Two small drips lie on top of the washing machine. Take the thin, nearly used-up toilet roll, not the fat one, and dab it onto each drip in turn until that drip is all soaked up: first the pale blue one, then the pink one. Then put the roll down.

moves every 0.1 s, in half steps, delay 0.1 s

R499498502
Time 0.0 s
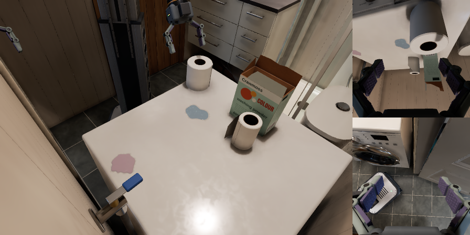C548 R371593386543581460428504431106e326538486 L511599416527580446589501546106e527525516

L502494494497490503500
L505488485492474506500
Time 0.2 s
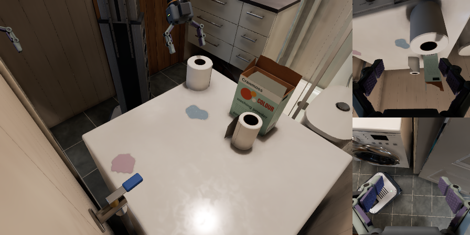C548 R371593386543581460428504431106e326537486 L511599416527580446588501547106e527525516

L509480471484456512500
L510476459476440516500
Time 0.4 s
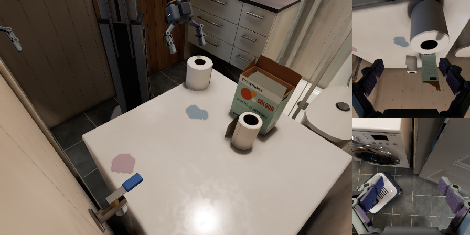C548 R371593386543581460428504431106e326537486 L512598414530579447584505555106e524527516

R500500500 L512474453472432519500
L512474452469428520500
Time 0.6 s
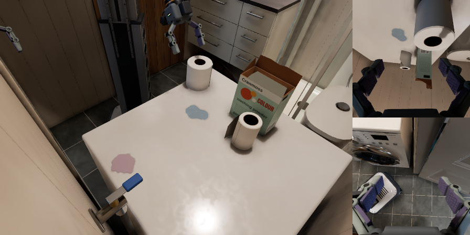C548 R371593386543581460428504431106e326537486 L513596410536577447571514569106e516533517

L514476452467428521500
R502498501 L515478450464430523500
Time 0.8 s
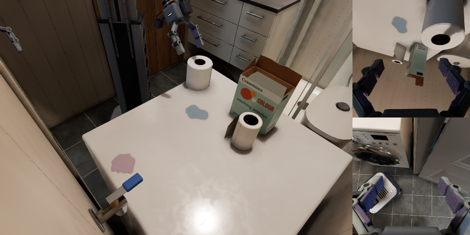C548 R371593386543581460428504431106e326538486 L514594406543574449552525581106e505540515

L517482451462430522500
L517484451462432522500
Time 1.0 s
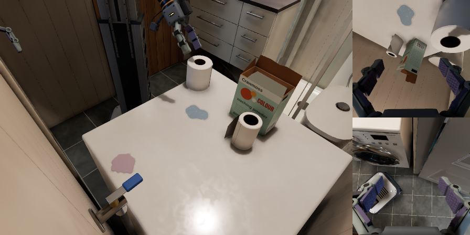C548 R371593385543581460428504431106e326538486 L515592401549572451531538587106e497545511

L516488453460432522500
L516490455458434521500
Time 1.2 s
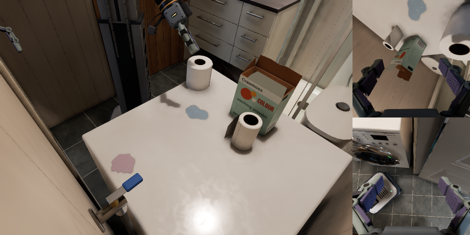C548 R371593385543581460428504431106e326538486 L517591397554570454509550586106e491550506

L516492455458434521500
L518494455456436520500
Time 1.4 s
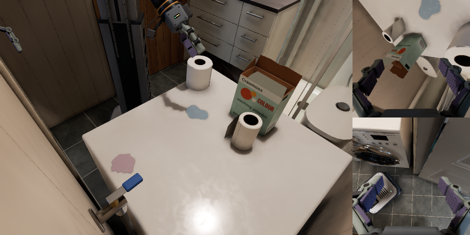C548 R371593385543581460428504431106e326538486 L518590392559568457488561578106e488554500

L518496453456436520500
L520500454454436520500
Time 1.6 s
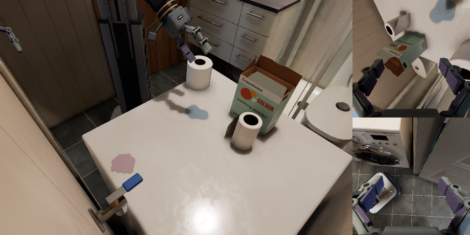C548 R371593385543581460428504431106e326538486 L519590388563566460469569565106e486556493

L520502454452436521500
L519504456451438519500
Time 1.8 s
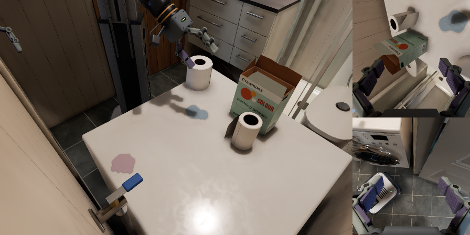C548 R371593385543581460428504431106e326538486 L521590383567565464452575546106e485559487

L519506456451440519500
L519510456451440519483
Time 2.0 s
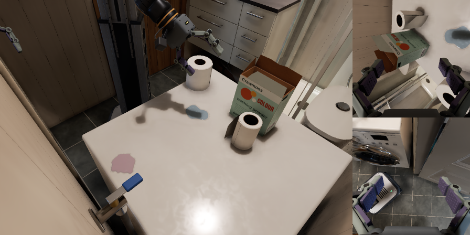C548 R371593385543581460428504431106e326538486 L523591379570564467441577524106e486560480

L520512454449440518500
L522516454447440518500
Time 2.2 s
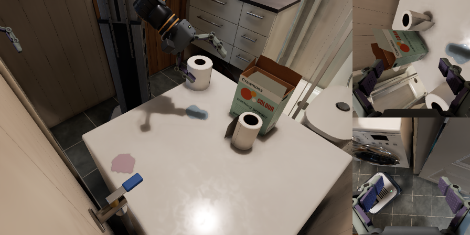C548 R371593385543581460428504431106e326537486 L524592375572563471434575500106e487561474

L522518452447440518500
L522522454447442518500
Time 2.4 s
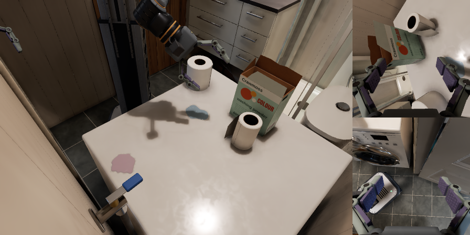C548 R371593385543581460428504431106e326537486 L526594370574562475433570474093e488562467

L522524452445442517500
L524528455444442515500
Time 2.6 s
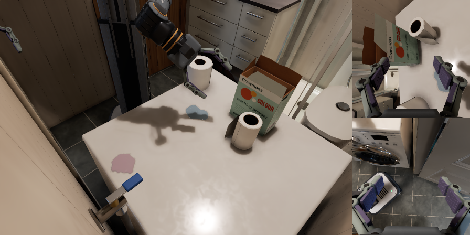C548 R371593385543581460428504431106e326537486 L528596366576562479437560451089e489562461

L524530453444444515500
L524534453444444513500
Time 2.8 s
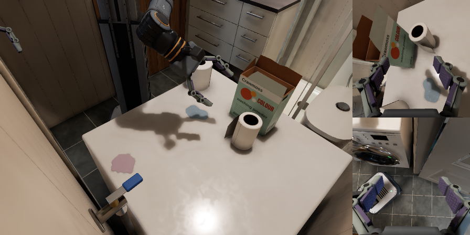C548 R371593385543581460428504431106e326537486 L531599361577561482446547430089e490561455

L524536455444446513500
L523536457447450511500
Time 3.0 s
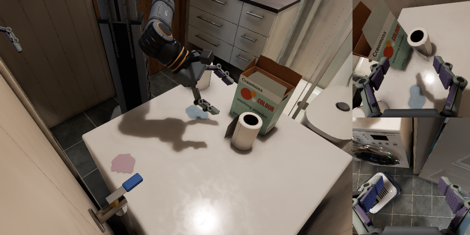C548 R371593385543581460428504431106e326537486 L533602357578561485459532415089e491560448

L522532463453458509500
L517528470460466507500
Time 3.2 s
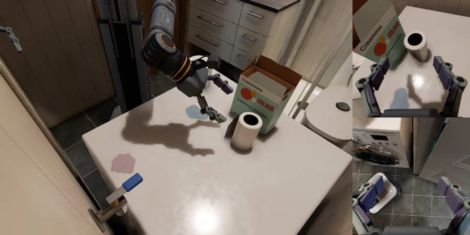C548 R371593385543581460428504431106e326537486 L535605353578561487472516405089e492558442

L512520481473476507500
hold
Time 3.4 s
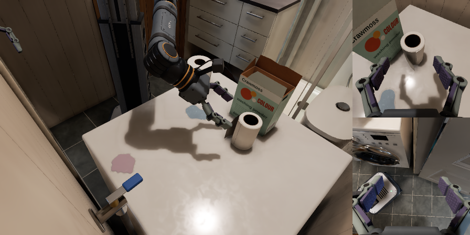C548 R371593385543581460428504431106e326537487 L537608350578561489483504402089e492556437

L502502499495498503500
hold
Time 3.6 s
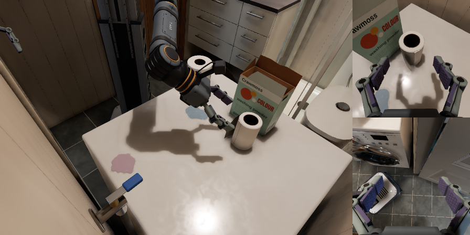C548 R371593385543581460428504431106e326537487 L537609349578562489486500401089e492555435

hold
hold
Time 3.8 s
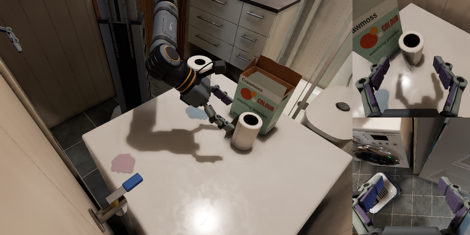C548 R371593385543581460428504431106e326537487 L537609349578562488485500401089e493555435

hold
hold
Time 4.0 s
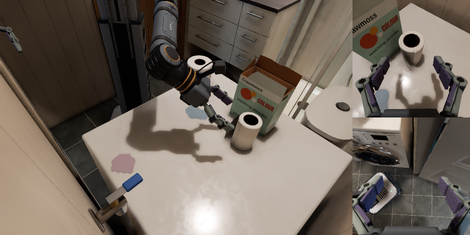C548 R371593385543581460428504431106e326537487 L537609349578562488485500401089e493556435

L501496502
hold
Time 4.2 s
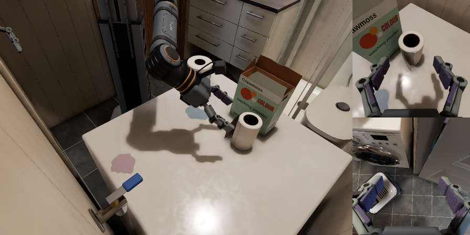C548 R371593385543581460428504431106e326537487 L537609349578562488485500401089e493556435

hold
hold
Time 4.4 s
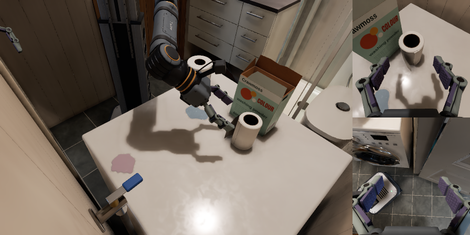C548 R371593385543581460428504431106e326537487 L537609349578562488485500401089e493556435

L515510500
L532524497
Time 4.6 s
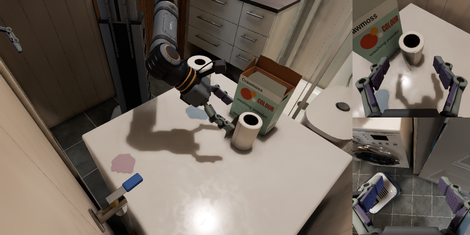C548 R371593385543581460428504431106e326537487 L537609349578562488485500401089e493556435

L552540493
L562548489
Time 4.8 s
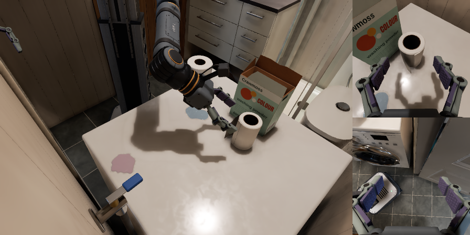C548 R371593385543581460428504431106e326537487 L540611349578562488485500401089e494555434

L561546491
L552540493499500502496
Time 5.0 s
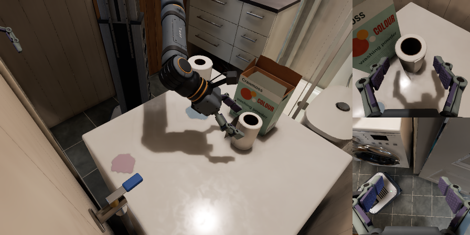C548 R371593385543581460428504431106e326537487 L546616347578561489485500401089e496553431

L539530495
L528520498
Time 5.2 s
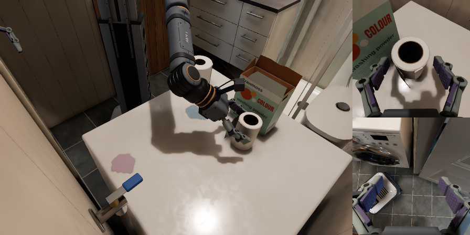C548 R371593385543581460428504431106e326537487 L551620347578562489486500401089e498551427

L515510500
hold
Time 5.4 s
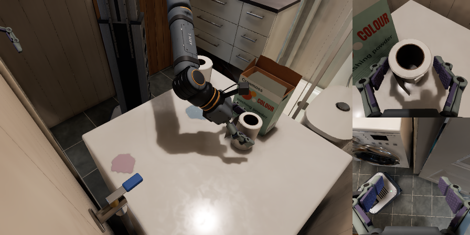C548 R371593385543581460428504431106e326537487 L553622346578562489486500401089e499549424

hold
hold
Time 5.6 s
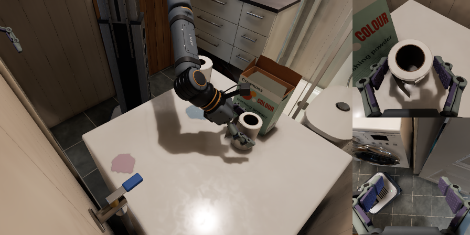C548 R371593385543581460428504431106e326537487 L554622346578562489485500401087e500548424

L499498502500500500461
hold
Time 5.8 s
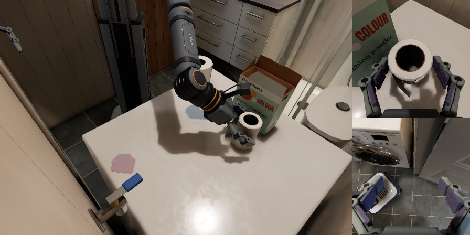C548 R371593385543581460428504431106e326537487 L554622346578562489485500401084e500548424

hold
hold
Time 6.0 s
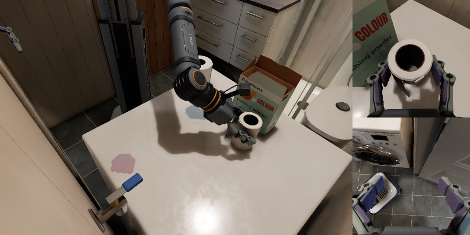C548 R371593385543581460428504431106e326537487 L554622346578562489485500401063e499548424

hold
L501498504
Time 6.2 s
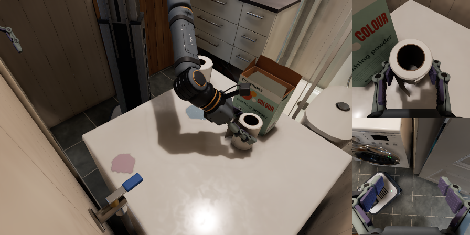C548 R371593385543581460428504431106e326537487 L554622346578562489485500401057e499548424

hold
hold
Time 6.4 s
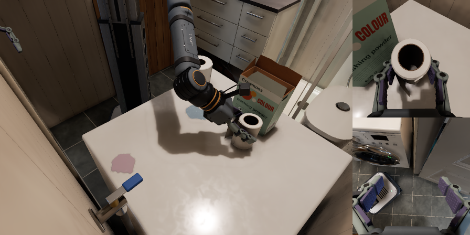C548 R371593385543581460428504431106e326537487 L553622346578562489485500401054e499548424

L501498502
hold
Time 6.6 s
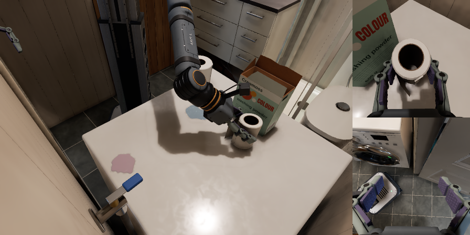C548 R371593385543581460428504431106e326537487 L554622346578562489485500401053e500548424

L501498502500500500490
L501494502
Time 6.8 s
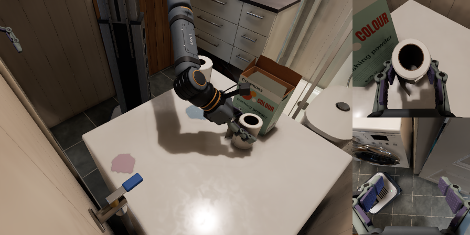C548 R371593385543581460428504431106e326537487 L554622346578562489485500401053e500548424

L496478507500506500500
L485460516500514500500
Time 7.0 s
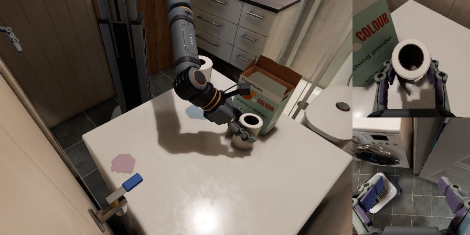C548 R371593385543581460428504431106e326537487 L554622346578562488485500401053e500548424

L464450537498522499500
L446450557499526498500
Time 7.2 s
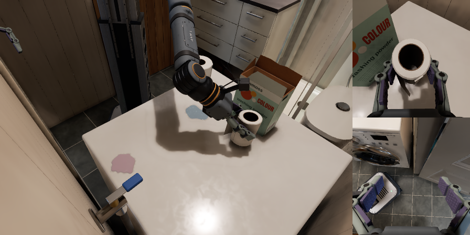C548 R371593385543581460428505431106e326537487 L552618347577562484480500402052e500552430

L431462571499528498500
L425478576501528498500
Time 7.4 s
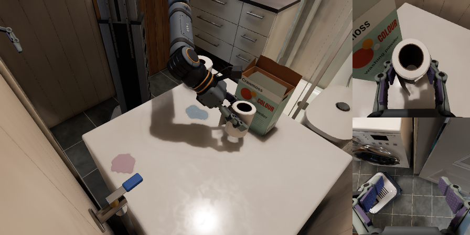C548 R371593385543581460428504431106e326537487 L546614353575562477472499404052e501557442

L423494575501528498500
L424504573501528498500
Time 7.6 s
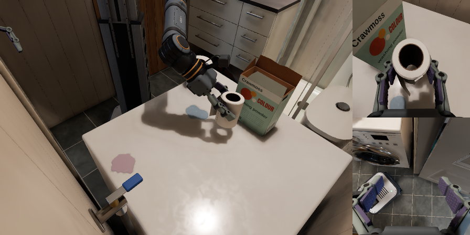C548 R371593386543581460428504431106e326537487 L539612360573562471463500407051e499560453

L429514569501526498500
L438520561500524500500
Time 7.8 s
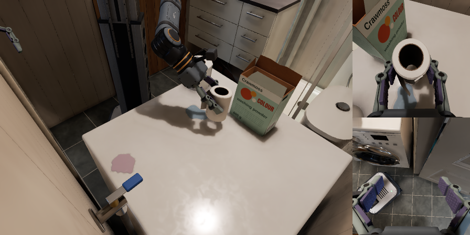C548 R371593385543581460428504431106e326537486 L532612366570562465455500411051e496561464

L452528548500520500500
L467530534500516500500
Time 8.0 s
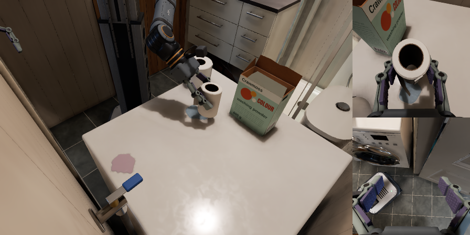C548 R371593385543581460428504431106e326538486 L527614371567562460449500414051e493562472

L484522518500510500500
hold
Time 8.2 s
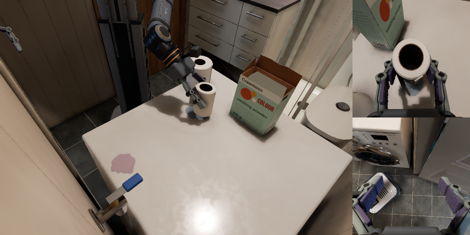C548 R371593386543581460428504431106e326538486 L524617374566562457445500417051e490561477

L499502502
hold
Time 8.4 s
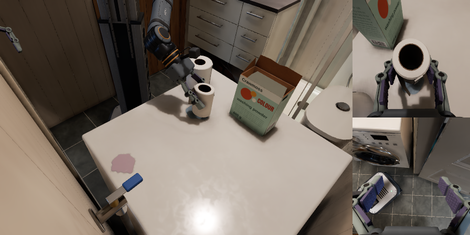C548 R371593385543581460428504431106e326538486 L523618374565562456444500417051e490561478

hold
L501518502
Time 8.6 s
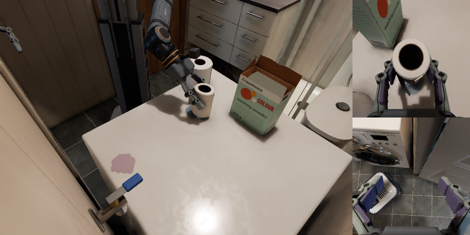C548 R371593385543581460428504431106e326538486 L523618374565562456444500417051e490561478

L501534502
L502532501
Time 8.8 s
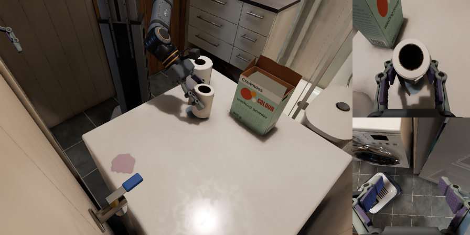C548 R371593385543581460428504431106e326537486 L523620374565562456444500417051e490561478

L500514500
hold
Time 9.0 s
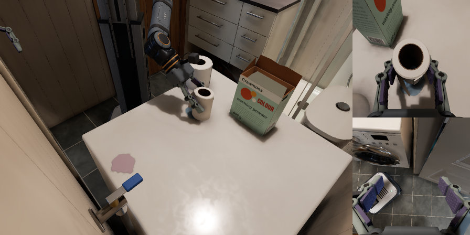C548 R371593386543581460428504431106e326537486 L524622374566561456444501417051e490561476

L499504504499500502500
L494490505
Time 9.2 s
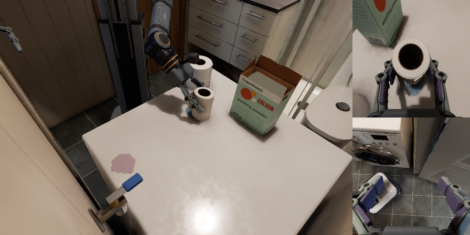C548 R371593386543581460428504431106e326538486 L524622374566561456444501417051e490561476

L490480505
L490490505
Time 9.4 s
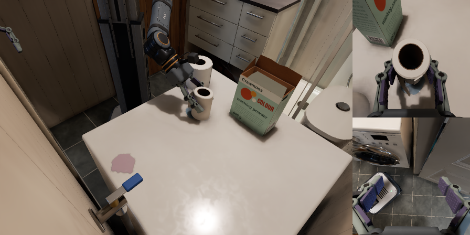C548 R371593385543581460428504431106e326538486 L523622374565561456443500418051e489561477

L490512505
L494520507
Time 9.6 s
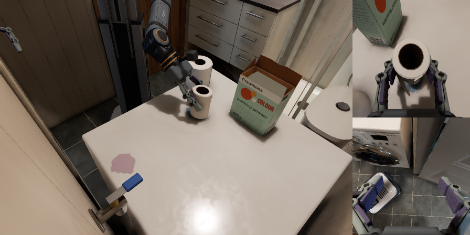C548 R371593385543581460428504431106e326538486 L522621375565562456444500417051e488561478

hold
L499506502
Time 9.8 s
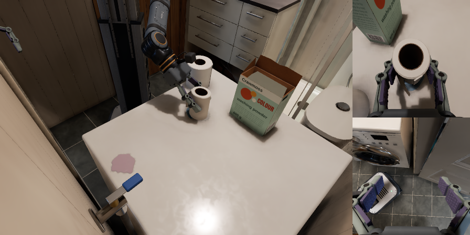C548 R371593386543581460428504431106e326537486 L521622375566561455444500417051e487561477

L499504502
L496490505
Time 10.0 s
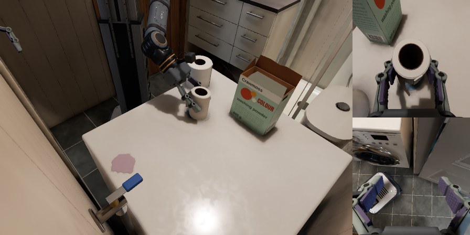C548 R371593386543581460428504431106e326538486 L521622375566561455443500417051e487561477

L491480508
L489490507
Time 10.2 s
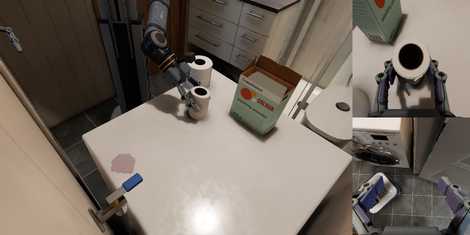C548 R371593385543581460428504431106e326538486 L521622375565561456444500417051e487561477

L491512508
L494520507
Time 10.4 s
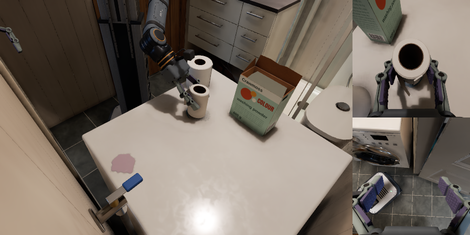C548 R371593385543581460428504431106e326538486 L520621376565562456444500417051e486561478

hold
hold
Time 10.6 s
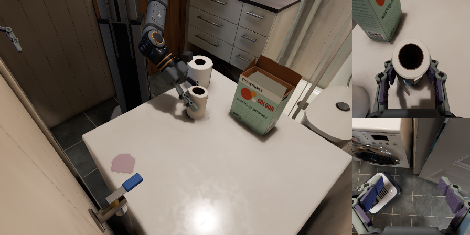C548 R371593386543581460428504431106e326537486 L519622376566561455444500417051e485561478

L501504504
L498490508
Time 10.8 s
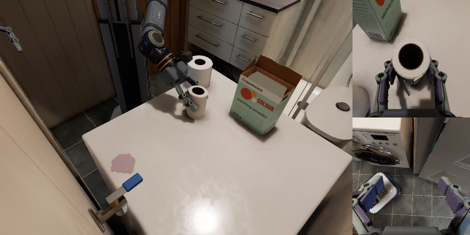C548 R371593386543581460428504431106e326538486 L519622376566561455444500417051e485561478

L495480511
L494490513
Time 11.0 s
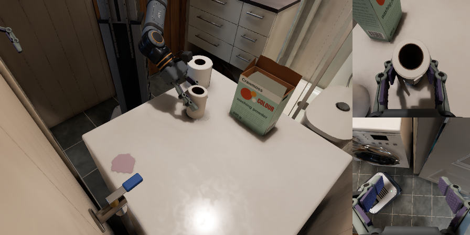C548 R371593385543581460428504431106e326538486 L519622376565561456443500418051e485561478

L494512513
L498520508
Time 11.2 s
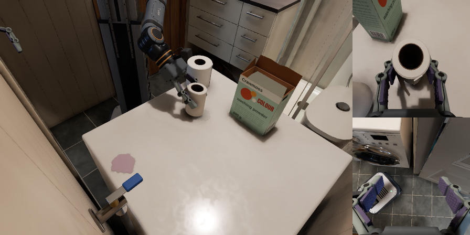C548 R371593385543581460428504431106e326538486 L518621377565562456444500417051e485561480

L499512504
hold
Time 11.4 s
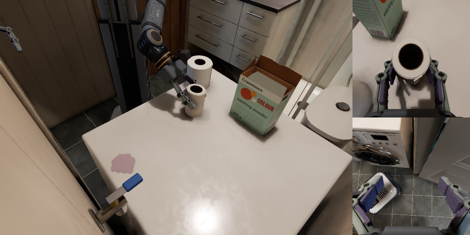C548 R371593386543581460428504431106e326537486 L518622378566561456444500417051e484560480

L499504502
L498490508
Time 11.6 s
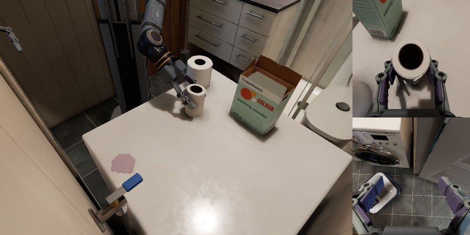C548 R371593386543581460428504431106e326538486 L518622378566561455444500417051e484560480

L496478513
L495490515
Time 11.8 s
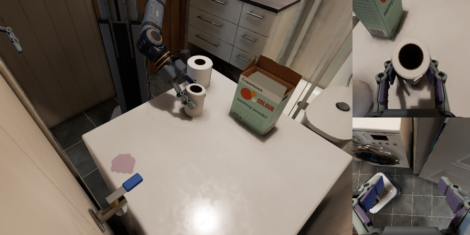C548 R371593385543581460428504431106e326538486 L517622378565561456444500417051e484560480

L495512515
L497522510
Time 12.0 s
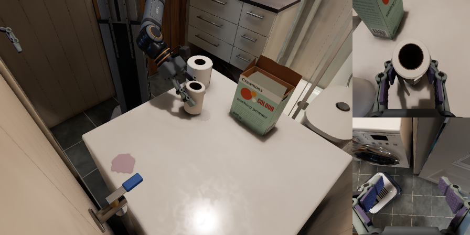C548 R371593385543581460428504431106e326538486 L517621380565562456444500417051e483560482

hold
hold
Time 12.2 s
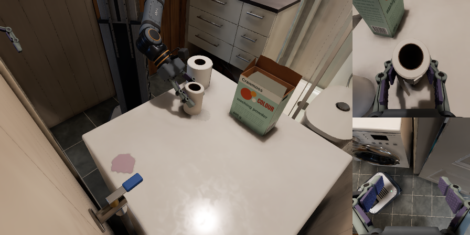C548 R371593386543581460428504431106e326537486 L516622380566561455444500417051e483560482

hold
hold
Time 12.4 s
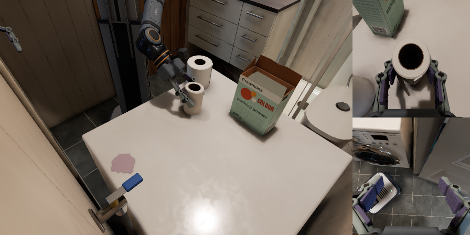C548 R371593386543581460428504431106e326538486 L516622380566561455444500417051e483560482

hold
L498488501499510502500
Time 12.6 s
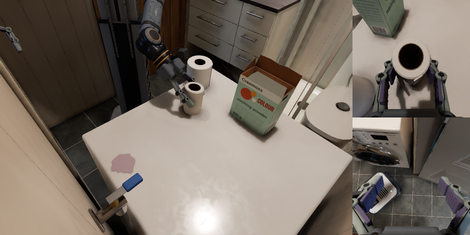C548 R371593386543581460428504431106e326538486 L516622380566561455444500417051e483560482

L492472498499518502500
L478458491499530502500
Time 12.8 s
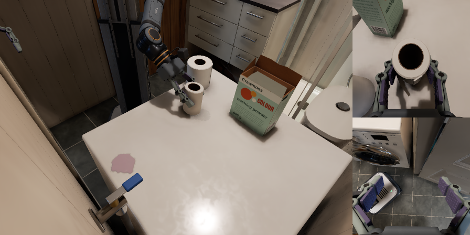C548 R371593385543581460428504431106e326538486 L516621380564561454441500419051e483560483

L462458489500536500500
L448468487500540500500
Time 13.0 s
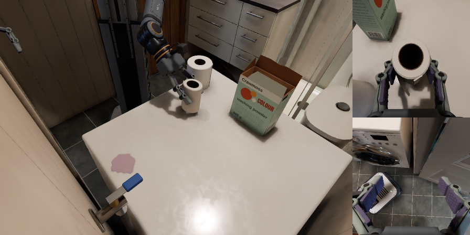C548 R371593385543581460428504431106e326538486 L514618379559562448434500425051e483559486

L442478483500540500500
L437488479498542499500
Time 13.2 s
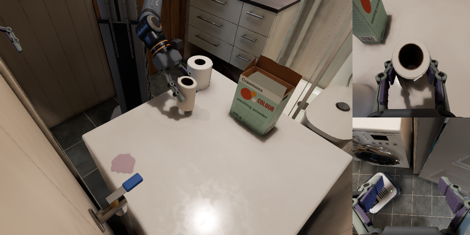C548 R371593386543581460428504431106e326538486 L509615378552562441425500434051e482558489

L437498479498542499500
L442508483499540502504
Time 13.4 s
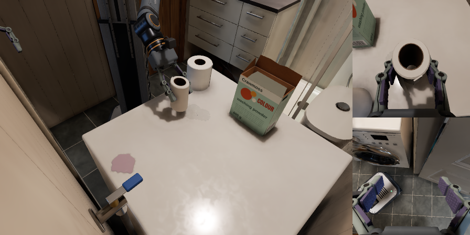C548 R371593385543581460428504431106e326538486 L503614376544562435417501444051e480557491

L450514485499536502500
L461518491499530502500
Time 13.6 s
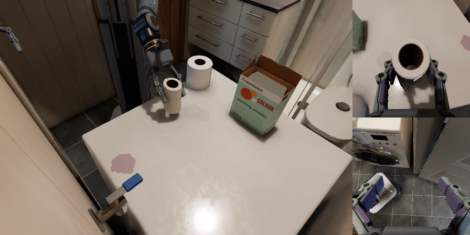C548 R371593385543581460428504431106e326538486 L497615374536562430411500454051e479557492

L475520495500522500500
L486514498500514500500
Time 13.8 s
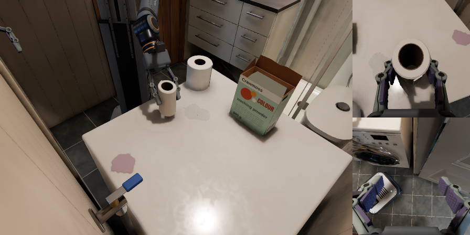C548 R371593385543581460428504431106e326538486 L494616373530561427407500462051e479557492

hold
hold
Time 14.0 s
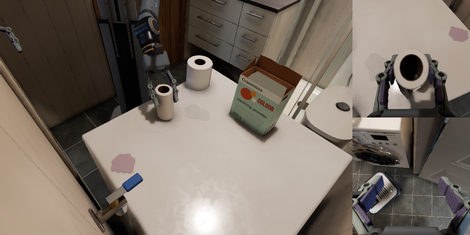C548 R371593385543581460428504431106e326538486 L493618373527561426406501466050e479557492

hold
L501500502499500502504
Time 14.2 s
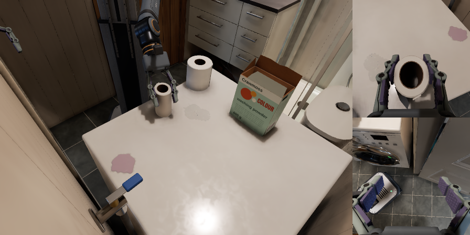C548 R371593385543581460428504431106e326538486 L493618373527561426406500467050e480557492

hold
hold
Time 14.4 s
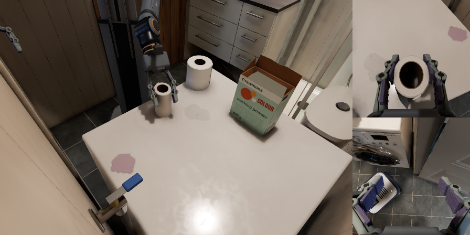C548 R371593385543581460428504431106e326538486 L492618373526561426406500467050e480557492

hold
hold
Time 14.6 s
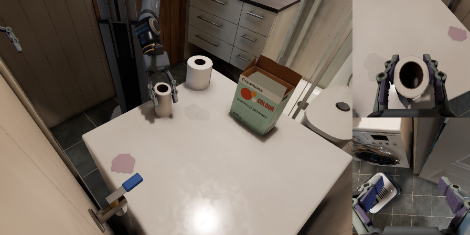C548 R371593385543581460428504431106e326538486 L492618373526561426406500467050e480557492

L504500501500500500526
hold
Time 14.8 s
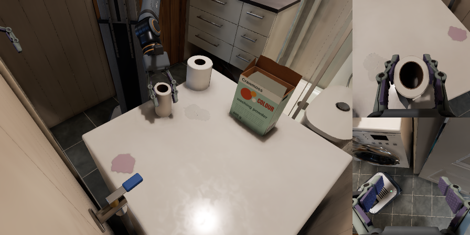C548 R371593385543581460428504431106e326538486 L492618373526562426406500467050e480557492

hold
L501500502
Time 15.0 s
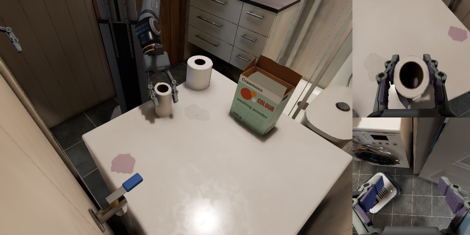C548 R371593385543581460428504431106e326538486 L493618373526562426406500467053e480557492

hold
hold
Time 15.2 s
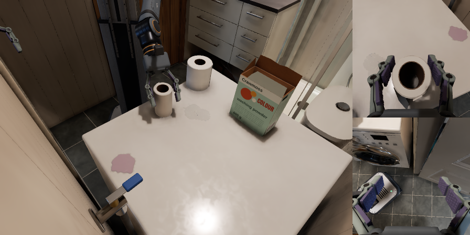C548 R371593385543581460428504431106e326538486 L493618373526562426406500467074e480557492

L501500504
L498506514
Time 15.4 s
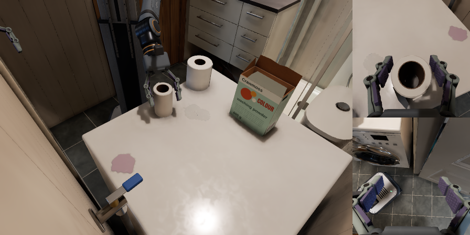C548 R371593385543581460428504431106e326538486 L493618373526562426406500467076e480557492

L495514525
L491518531
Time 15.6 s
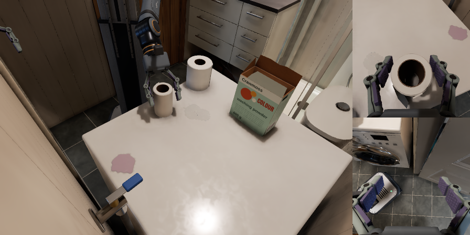C548 R371593385543581460428504431106e326538486 L492619374526562426406500467076e480557492

L492516527
L495510517
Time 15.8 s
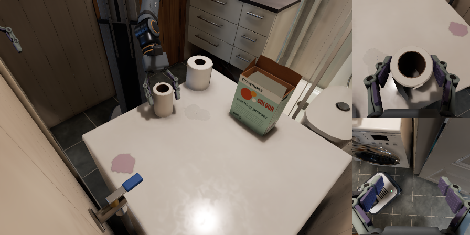C548 R371593385543581460428504431106e326538486 L491621377526561426406500467076e479556494

hold
L501500502
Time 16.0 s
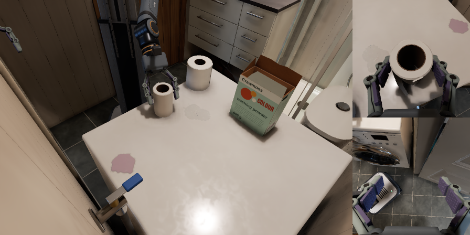C548 R371593385543581460428504431106e326538486 L491622378526562426406500467076e478555495

L501500502500500500468
hold
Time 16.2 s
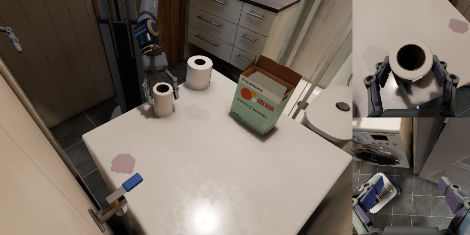C548 R371593385543581460428504431106e326538486 L491622378526562426406500467076e478555495

hold
hold
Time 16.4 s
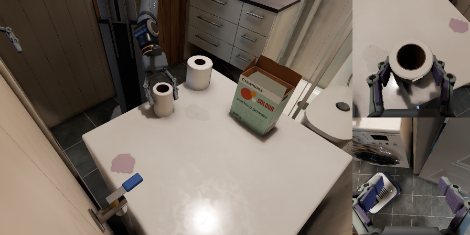C548 R371593385543581460428504431106e326538486 L491622378526562426406500467065e478555495

hold
hold
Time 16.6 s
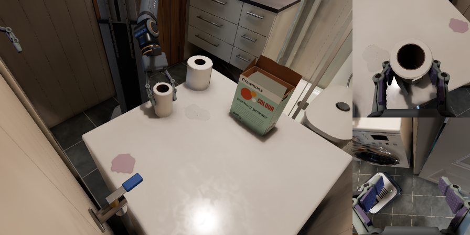C548 R371593385543581460428504431106e326538486 L491622378526562426406500467056e478555495

hold
hold
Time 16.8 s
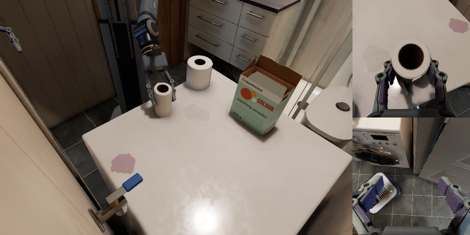C548 R371593385543581460428504431106e326538486 L491622378526562426406500467052e478555495

hold
L495478488500508500500
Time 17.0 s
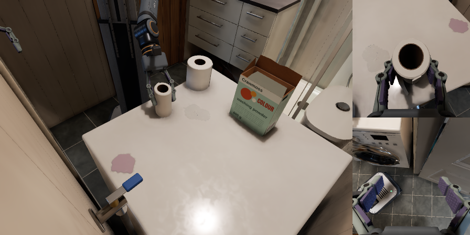C548 R371593385543581460428504431106e326538486 L491622378526562426406500467051e478555495

L487460473500514500490
L471450443500524500500
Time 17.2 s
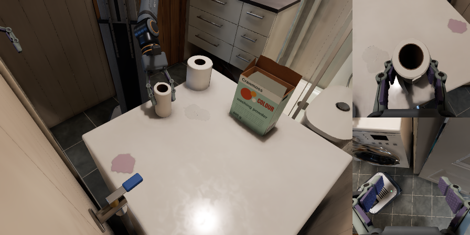C548 R371593385543581460428504431106e326538486 L490620377524562425405500469051e478555495

L457458420500530500500
L446468402500534500500
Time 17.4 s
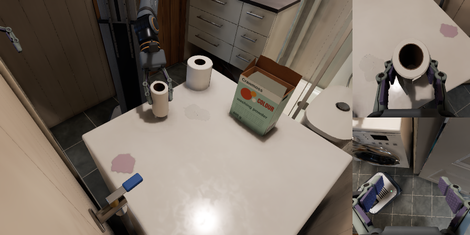C548 R371593386543581460428504431106e326538486 L487616372519562424403500476050e478556494

L441478397500536500500
L441488397499536502500
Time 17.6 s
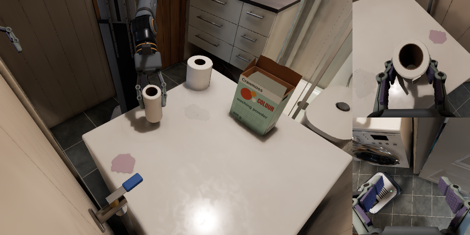C548 R371593385543581460428504431106e326538486 L482613362511562422401501486050e478558487

L441494397499536502500
L443500397499534502500
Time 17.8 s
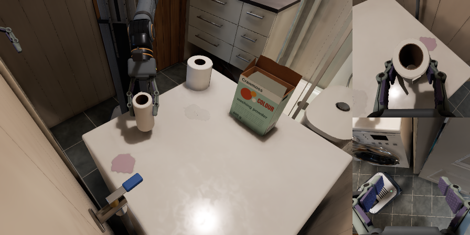C548 R371593385543581460428504431106e326538486 L477612353503562421400501497050e478560479

L443504397499534502500
L447510405499532502500
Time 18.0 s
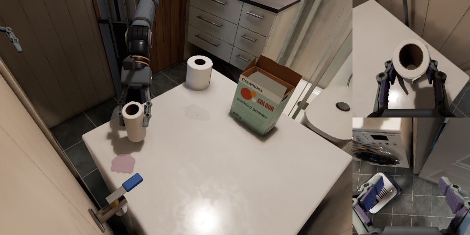C548 R371593385543581460428504431106e326537486 L471613343494562421400500507050e479561470

L452516417500530500500
R501498502 L463524435500526500500
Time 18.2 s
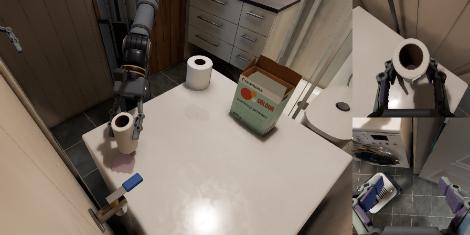C548 R371593385543581460428504431106e326537486 L466614334486561422402500517050e479561460

L474524455500520500500
L486518477
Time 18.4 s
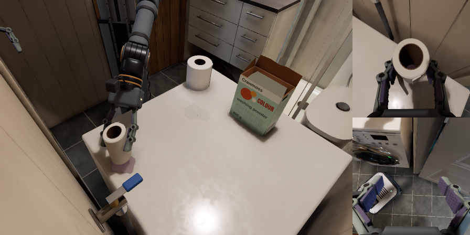C548 R371593385543581460428504431106e326537486 L463616328480561423403500525050e480560452

hold
hold
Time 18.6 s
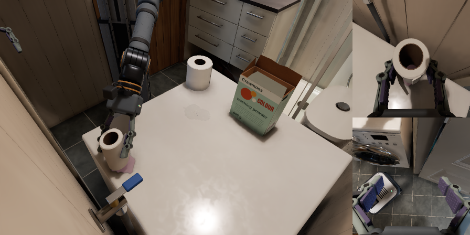C548 R371593385543581460428504431106e326537487 L461618326478561424404500528050e480559447

hold
hold
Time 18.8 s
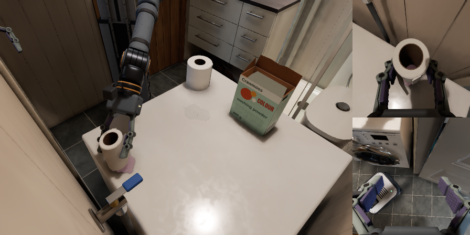C548 R371593385543581460428504431106e326537487 L461618326478561424404500528050e480559447

L500518500
L500532500
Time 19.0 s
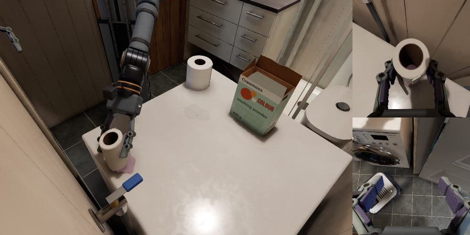C548 R371593386543581460428504431106e326537487 L461618326478561424404500528050e480559447

L499530502
L501514504
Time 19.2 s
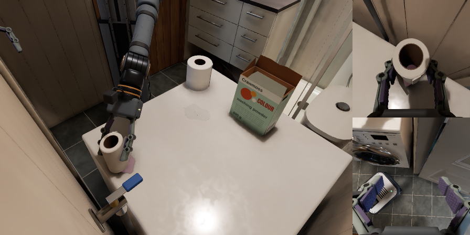C548 R371593385543581460428504431106e326537487 L461622326478561424404500528050e480559445

hold
L503504505
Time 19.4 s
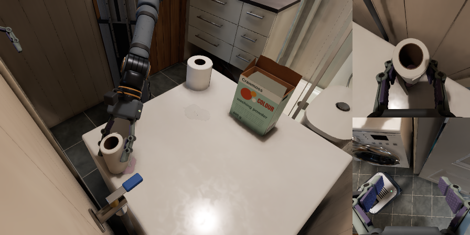C548 R371593386543581460428504431106e326537487 L461622325478561424404500528050e480559445

L507492506
L512480508
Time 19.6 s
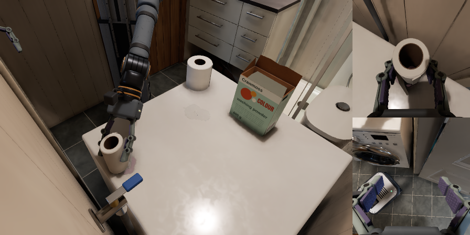C548 R371593386543581460428504431106e326537487 L461622326478561424404500528050e480559445

L517490507
L515512506
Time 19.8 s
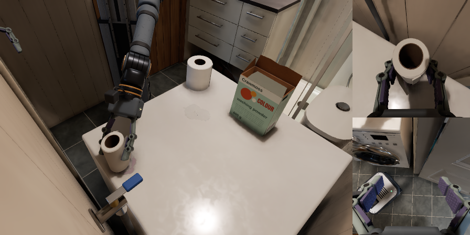C548 R371593385543581460428505431106e326537486 L462620326478562424404500528050e481559446

L511520505
hold
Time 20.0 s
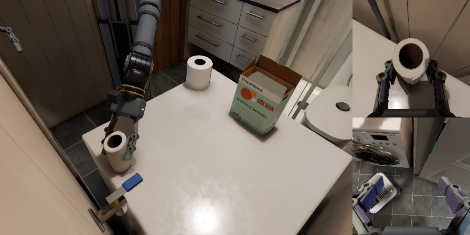C548 R371593386543581460428504431106e326537487 L463622326478561424404500528050e481559446

hold
L503504505
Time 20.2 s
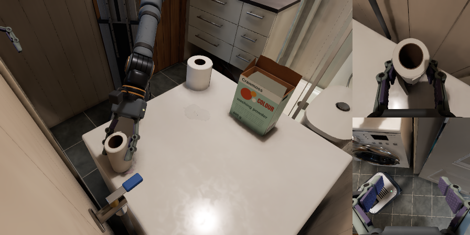C548 R371593386543581460428504431106e326537487 L463622326478561424404500528050e482559446

L507490504
L513480506
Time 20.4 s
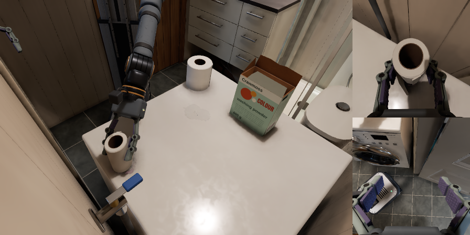C548 R371593385543581460428504431106e326537487 L463622326478561424404500528050e482559446

L513490504
L512512502
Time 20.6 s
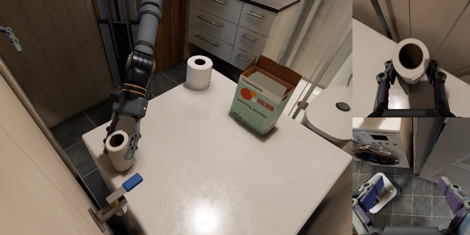C548 R371593385543581460428504431106e326537486 L465620327478562424404500528050e482560447

L508520502
hold
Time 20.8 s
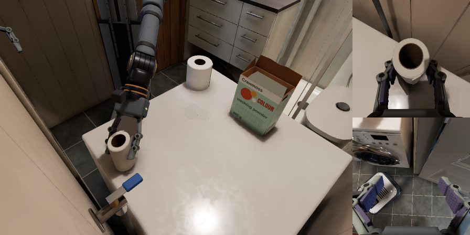C548 R371593386543581460428504431106e326537487 L465622327478561424404500528050e483560447

hold
L505504504
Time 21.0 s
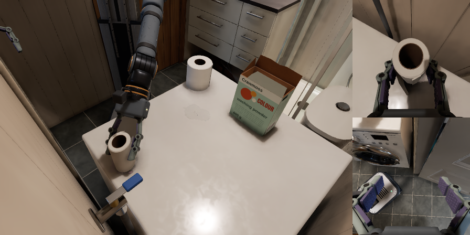C548 R371593386543581460428504431106e326537487 L465622327478561424404500528050e483559446

L508490500
L513480498
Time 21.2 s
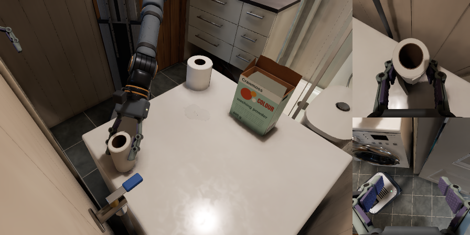C548 R371593386543581460428504431106e326537486 L466622327478561424404500528050e483559446

L514490496
L512512495
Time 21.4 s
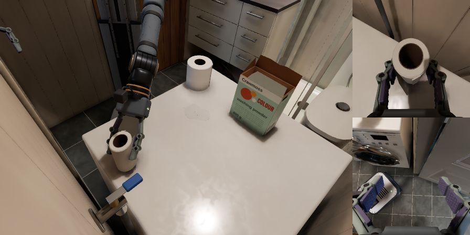C548 R371593385543581460428504431106e326537486 L467620326478562424404500528050e484560447

L507520498
hold
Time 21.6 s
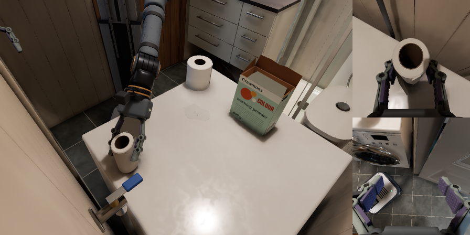C548 R371593385543581460428504431106e326537486 L468622325478561424404500528050e484559446

hold
L503504503
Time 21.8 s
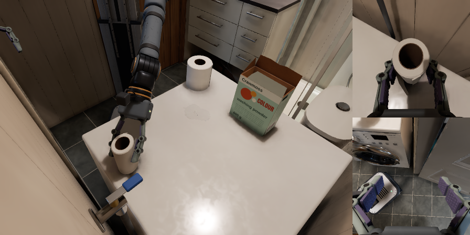C548 R371593386543581460428504431106e326537487 L468622325478561424404500528050e485559445

L508490500
L512480495
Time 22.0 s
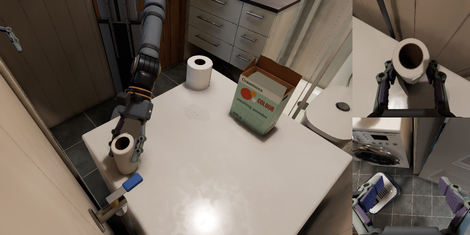C548 R371593386543581460428504431106e326537486 L468622325478561424404500528050e485559445

L515490492
L512512493
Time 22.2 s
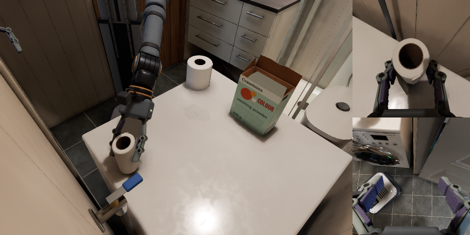C548 R371593385543581460428504431106e326537486 L469620325478562424404500528050e485559445

L509520498
L504510499
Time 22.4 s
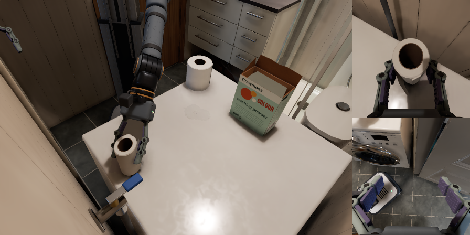C548 R371593385543581460428504431106e326537487 L470622324478561424404500528050e486559444

hold
L503502505
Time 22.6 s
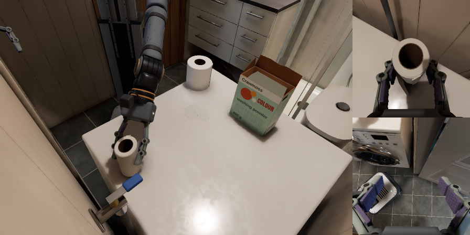C548 R371593386543581460428504431106e326537487 L470622323478561424404500528050e486559443

L507482511502494501500
L515460521502488501500
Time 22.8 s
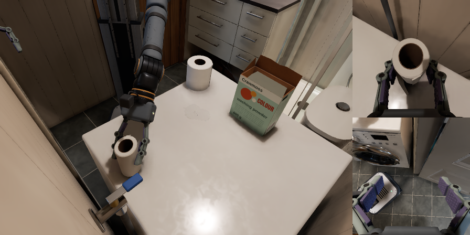C548 R371593386543581460428504431106e326537487 L470622324478561424404500528050e486559443

L531448545500480500500
L546456570500476500500
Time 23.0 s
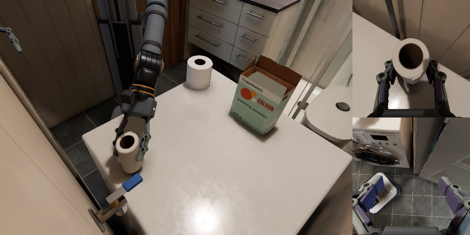C548 R371593385543581460428505431106e326537486 L472618325481562424403500524050e486560446

L553480582498474499500
L551500576498476499500
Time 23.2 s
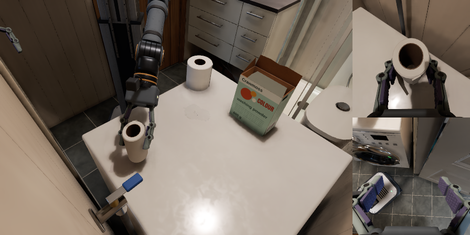C548 R371593385543581460428504431106e326537487 L476614332487562423401500516050e487561454

L541520558498480499500
L528528538500484500500
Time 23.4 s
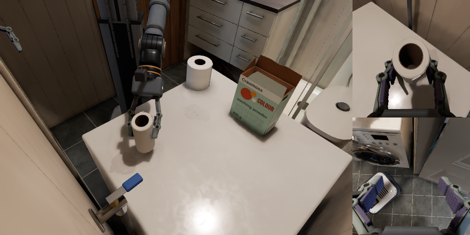C548 R371593386543581460428504431106e326537487 L480615339493561421400500509050e488562461

L517522522500490500500
hold
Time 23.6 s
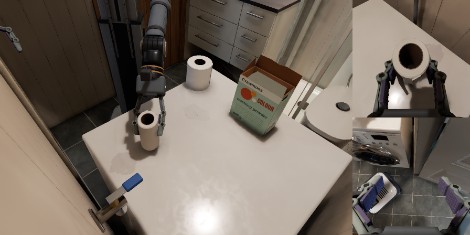C548 R371593385543581460428504431106e326537486 L483618342496561421400500504050e488562465

L503500505500498500500
hold
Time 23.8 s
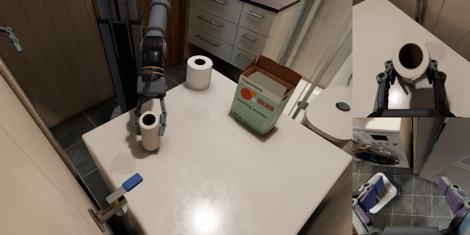C548 R371593385543581460428504431106e326537486 L483619342498561421400500503050e488562466

hold
L501508502
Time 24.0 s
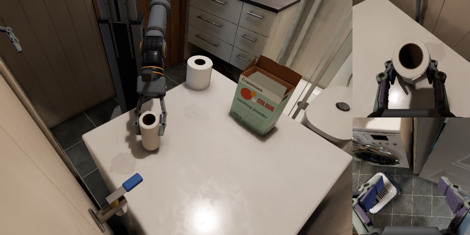C548 R371593385543581460428504431106e326537486 L483619343498561421400500503050e488562466

L501518502
L501520502
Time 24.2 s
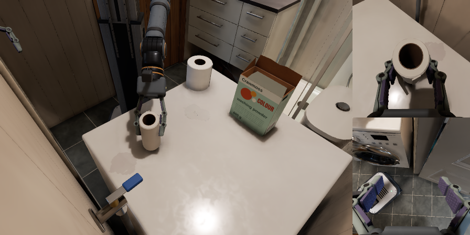C548 R371593385543581460428504431106e326537486 L483619343498562421400500503050e488562466

L500514500
hold
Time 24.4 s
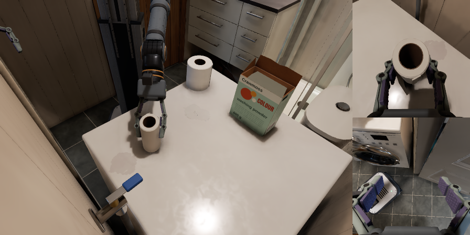C548 R371593385543581460428504431106e326537486 L483622343498561421400500503050e488562465

L501502502
hold
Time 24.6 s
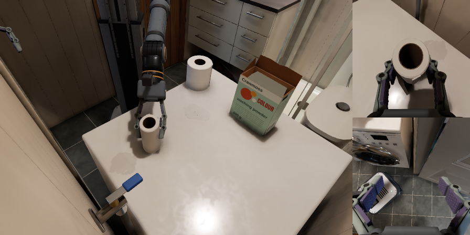C548 R371593386543581460428504431106e326537486 L483622342498561421400500503050e488562465

hold
L501502502502500501537
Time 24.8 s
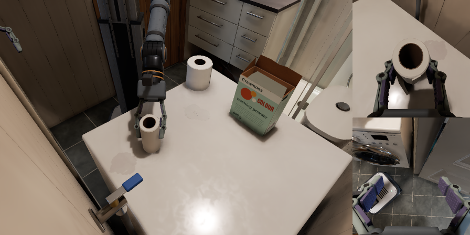C548 R371593386543581460428504431106e326537486 L483622342498561421400500503050e488562465

hold
hold
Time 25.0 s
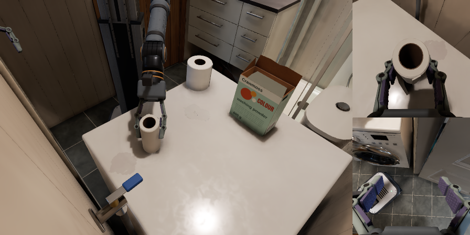C548 R371593385543581460428504431106e326537486 L483622342498561421400500503050e488562465

hold
hold
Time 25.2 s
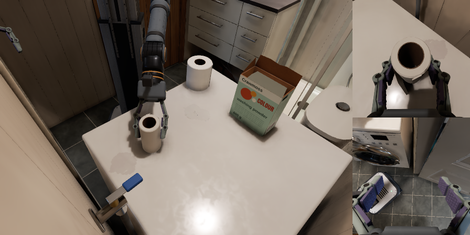C548 R371593385543581460428504431106e326537486 L483622342498562421400500503064e488562465

hold
hold
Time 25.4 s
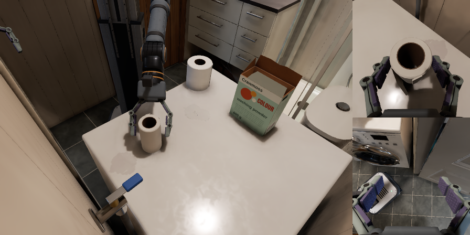C548 R371593385543581460428504431106e326537486 L483622342498562421400500503086e488562465

hold
L501492511500500500519
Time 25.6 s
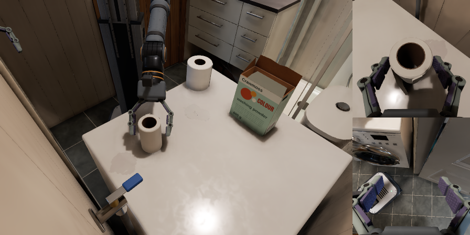C548 R371593385543581460428504431106e326537486 L483622342498562421400500503087e488562465

L503478526
L503462547
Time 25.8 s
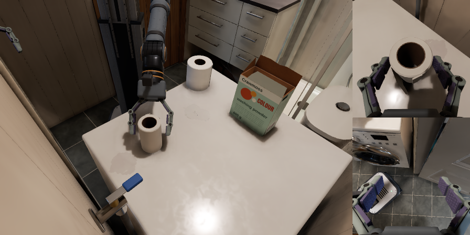C548 R371593385543581460428504431106e326537486 L483622343498562421400500503087e488562465

L504446564
L503434574
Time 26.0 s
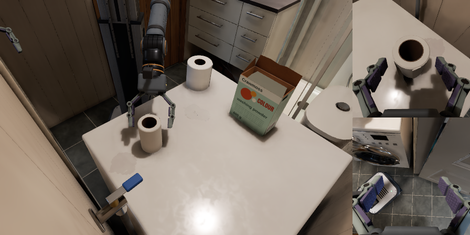C548 R371593385543581460428505431106e326537486 L483618348498562421400500503101e488562470

L504424578
L504426572
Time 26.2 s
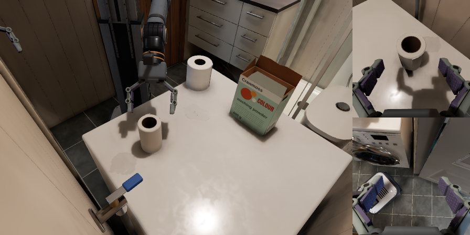C548 R371593386543581460428504431106e326537486 L483612355498562421400500503106e488561477

L503436561
L502454542
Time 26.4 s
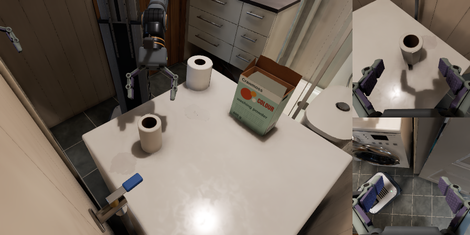C548 R371593386543581460428504431106e326537486 L484605361498562421400500503106e489559485

L501474523
hold
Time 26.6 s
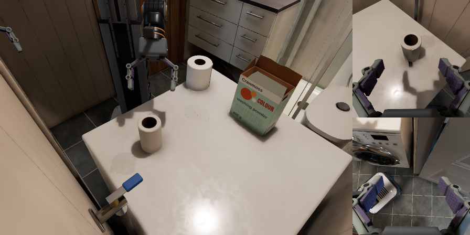C548 R371593386543581460428504431106e326538486 L484601365498562421400500503106e489558490

hold
hold
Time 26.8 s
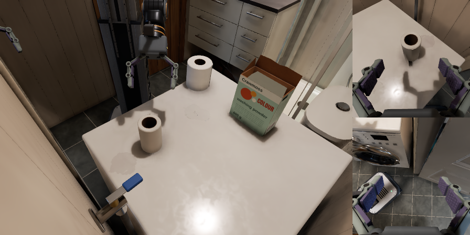C548 R371593385543581460428504431106e326538486 L484601365498562421400500503106e489557491

hold
hold
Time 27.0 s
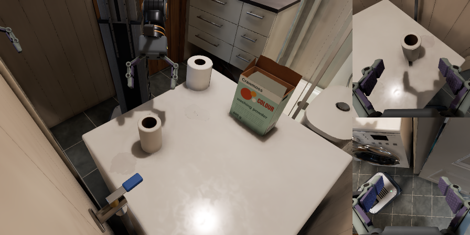C548 R371593385543581460428504431106e326538486 L484601365498562421400500503106e489557491

hold
hold
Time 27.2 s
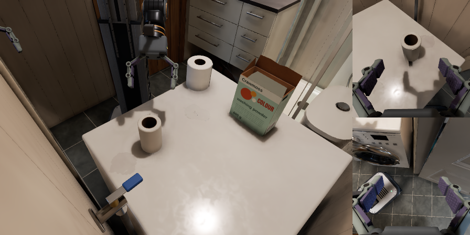C548 R371593385543581460428504431106e326537486 L484601365498562421400500503106e489557491

hold
hold
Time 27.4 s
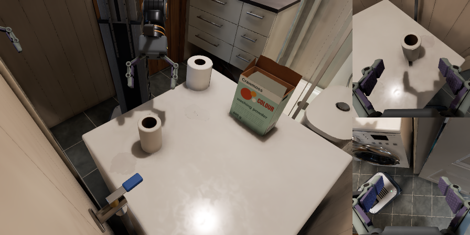C548 R371593385543581460428504431106e326537486 L484601365498562421400500503106e489557491

hold
hold
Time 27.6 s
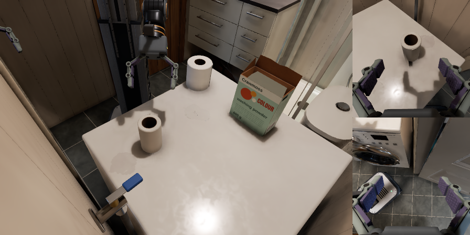C548 R371593385543581460428504431106e326537486 L484601365498562421400500503106e489557491

hold
hold
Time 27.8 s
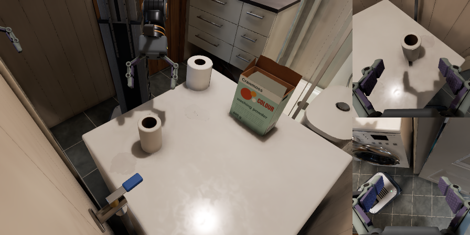C548 R371593385543581460428504431106e326537486 L484601365498562421400500503106e489557491

hold
hold
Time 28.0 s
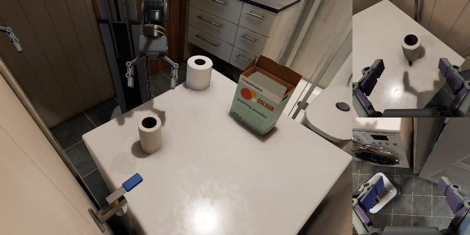C548 R371593385543581460428504431106e326537486 L484601365498562421400500503106e489557491

done
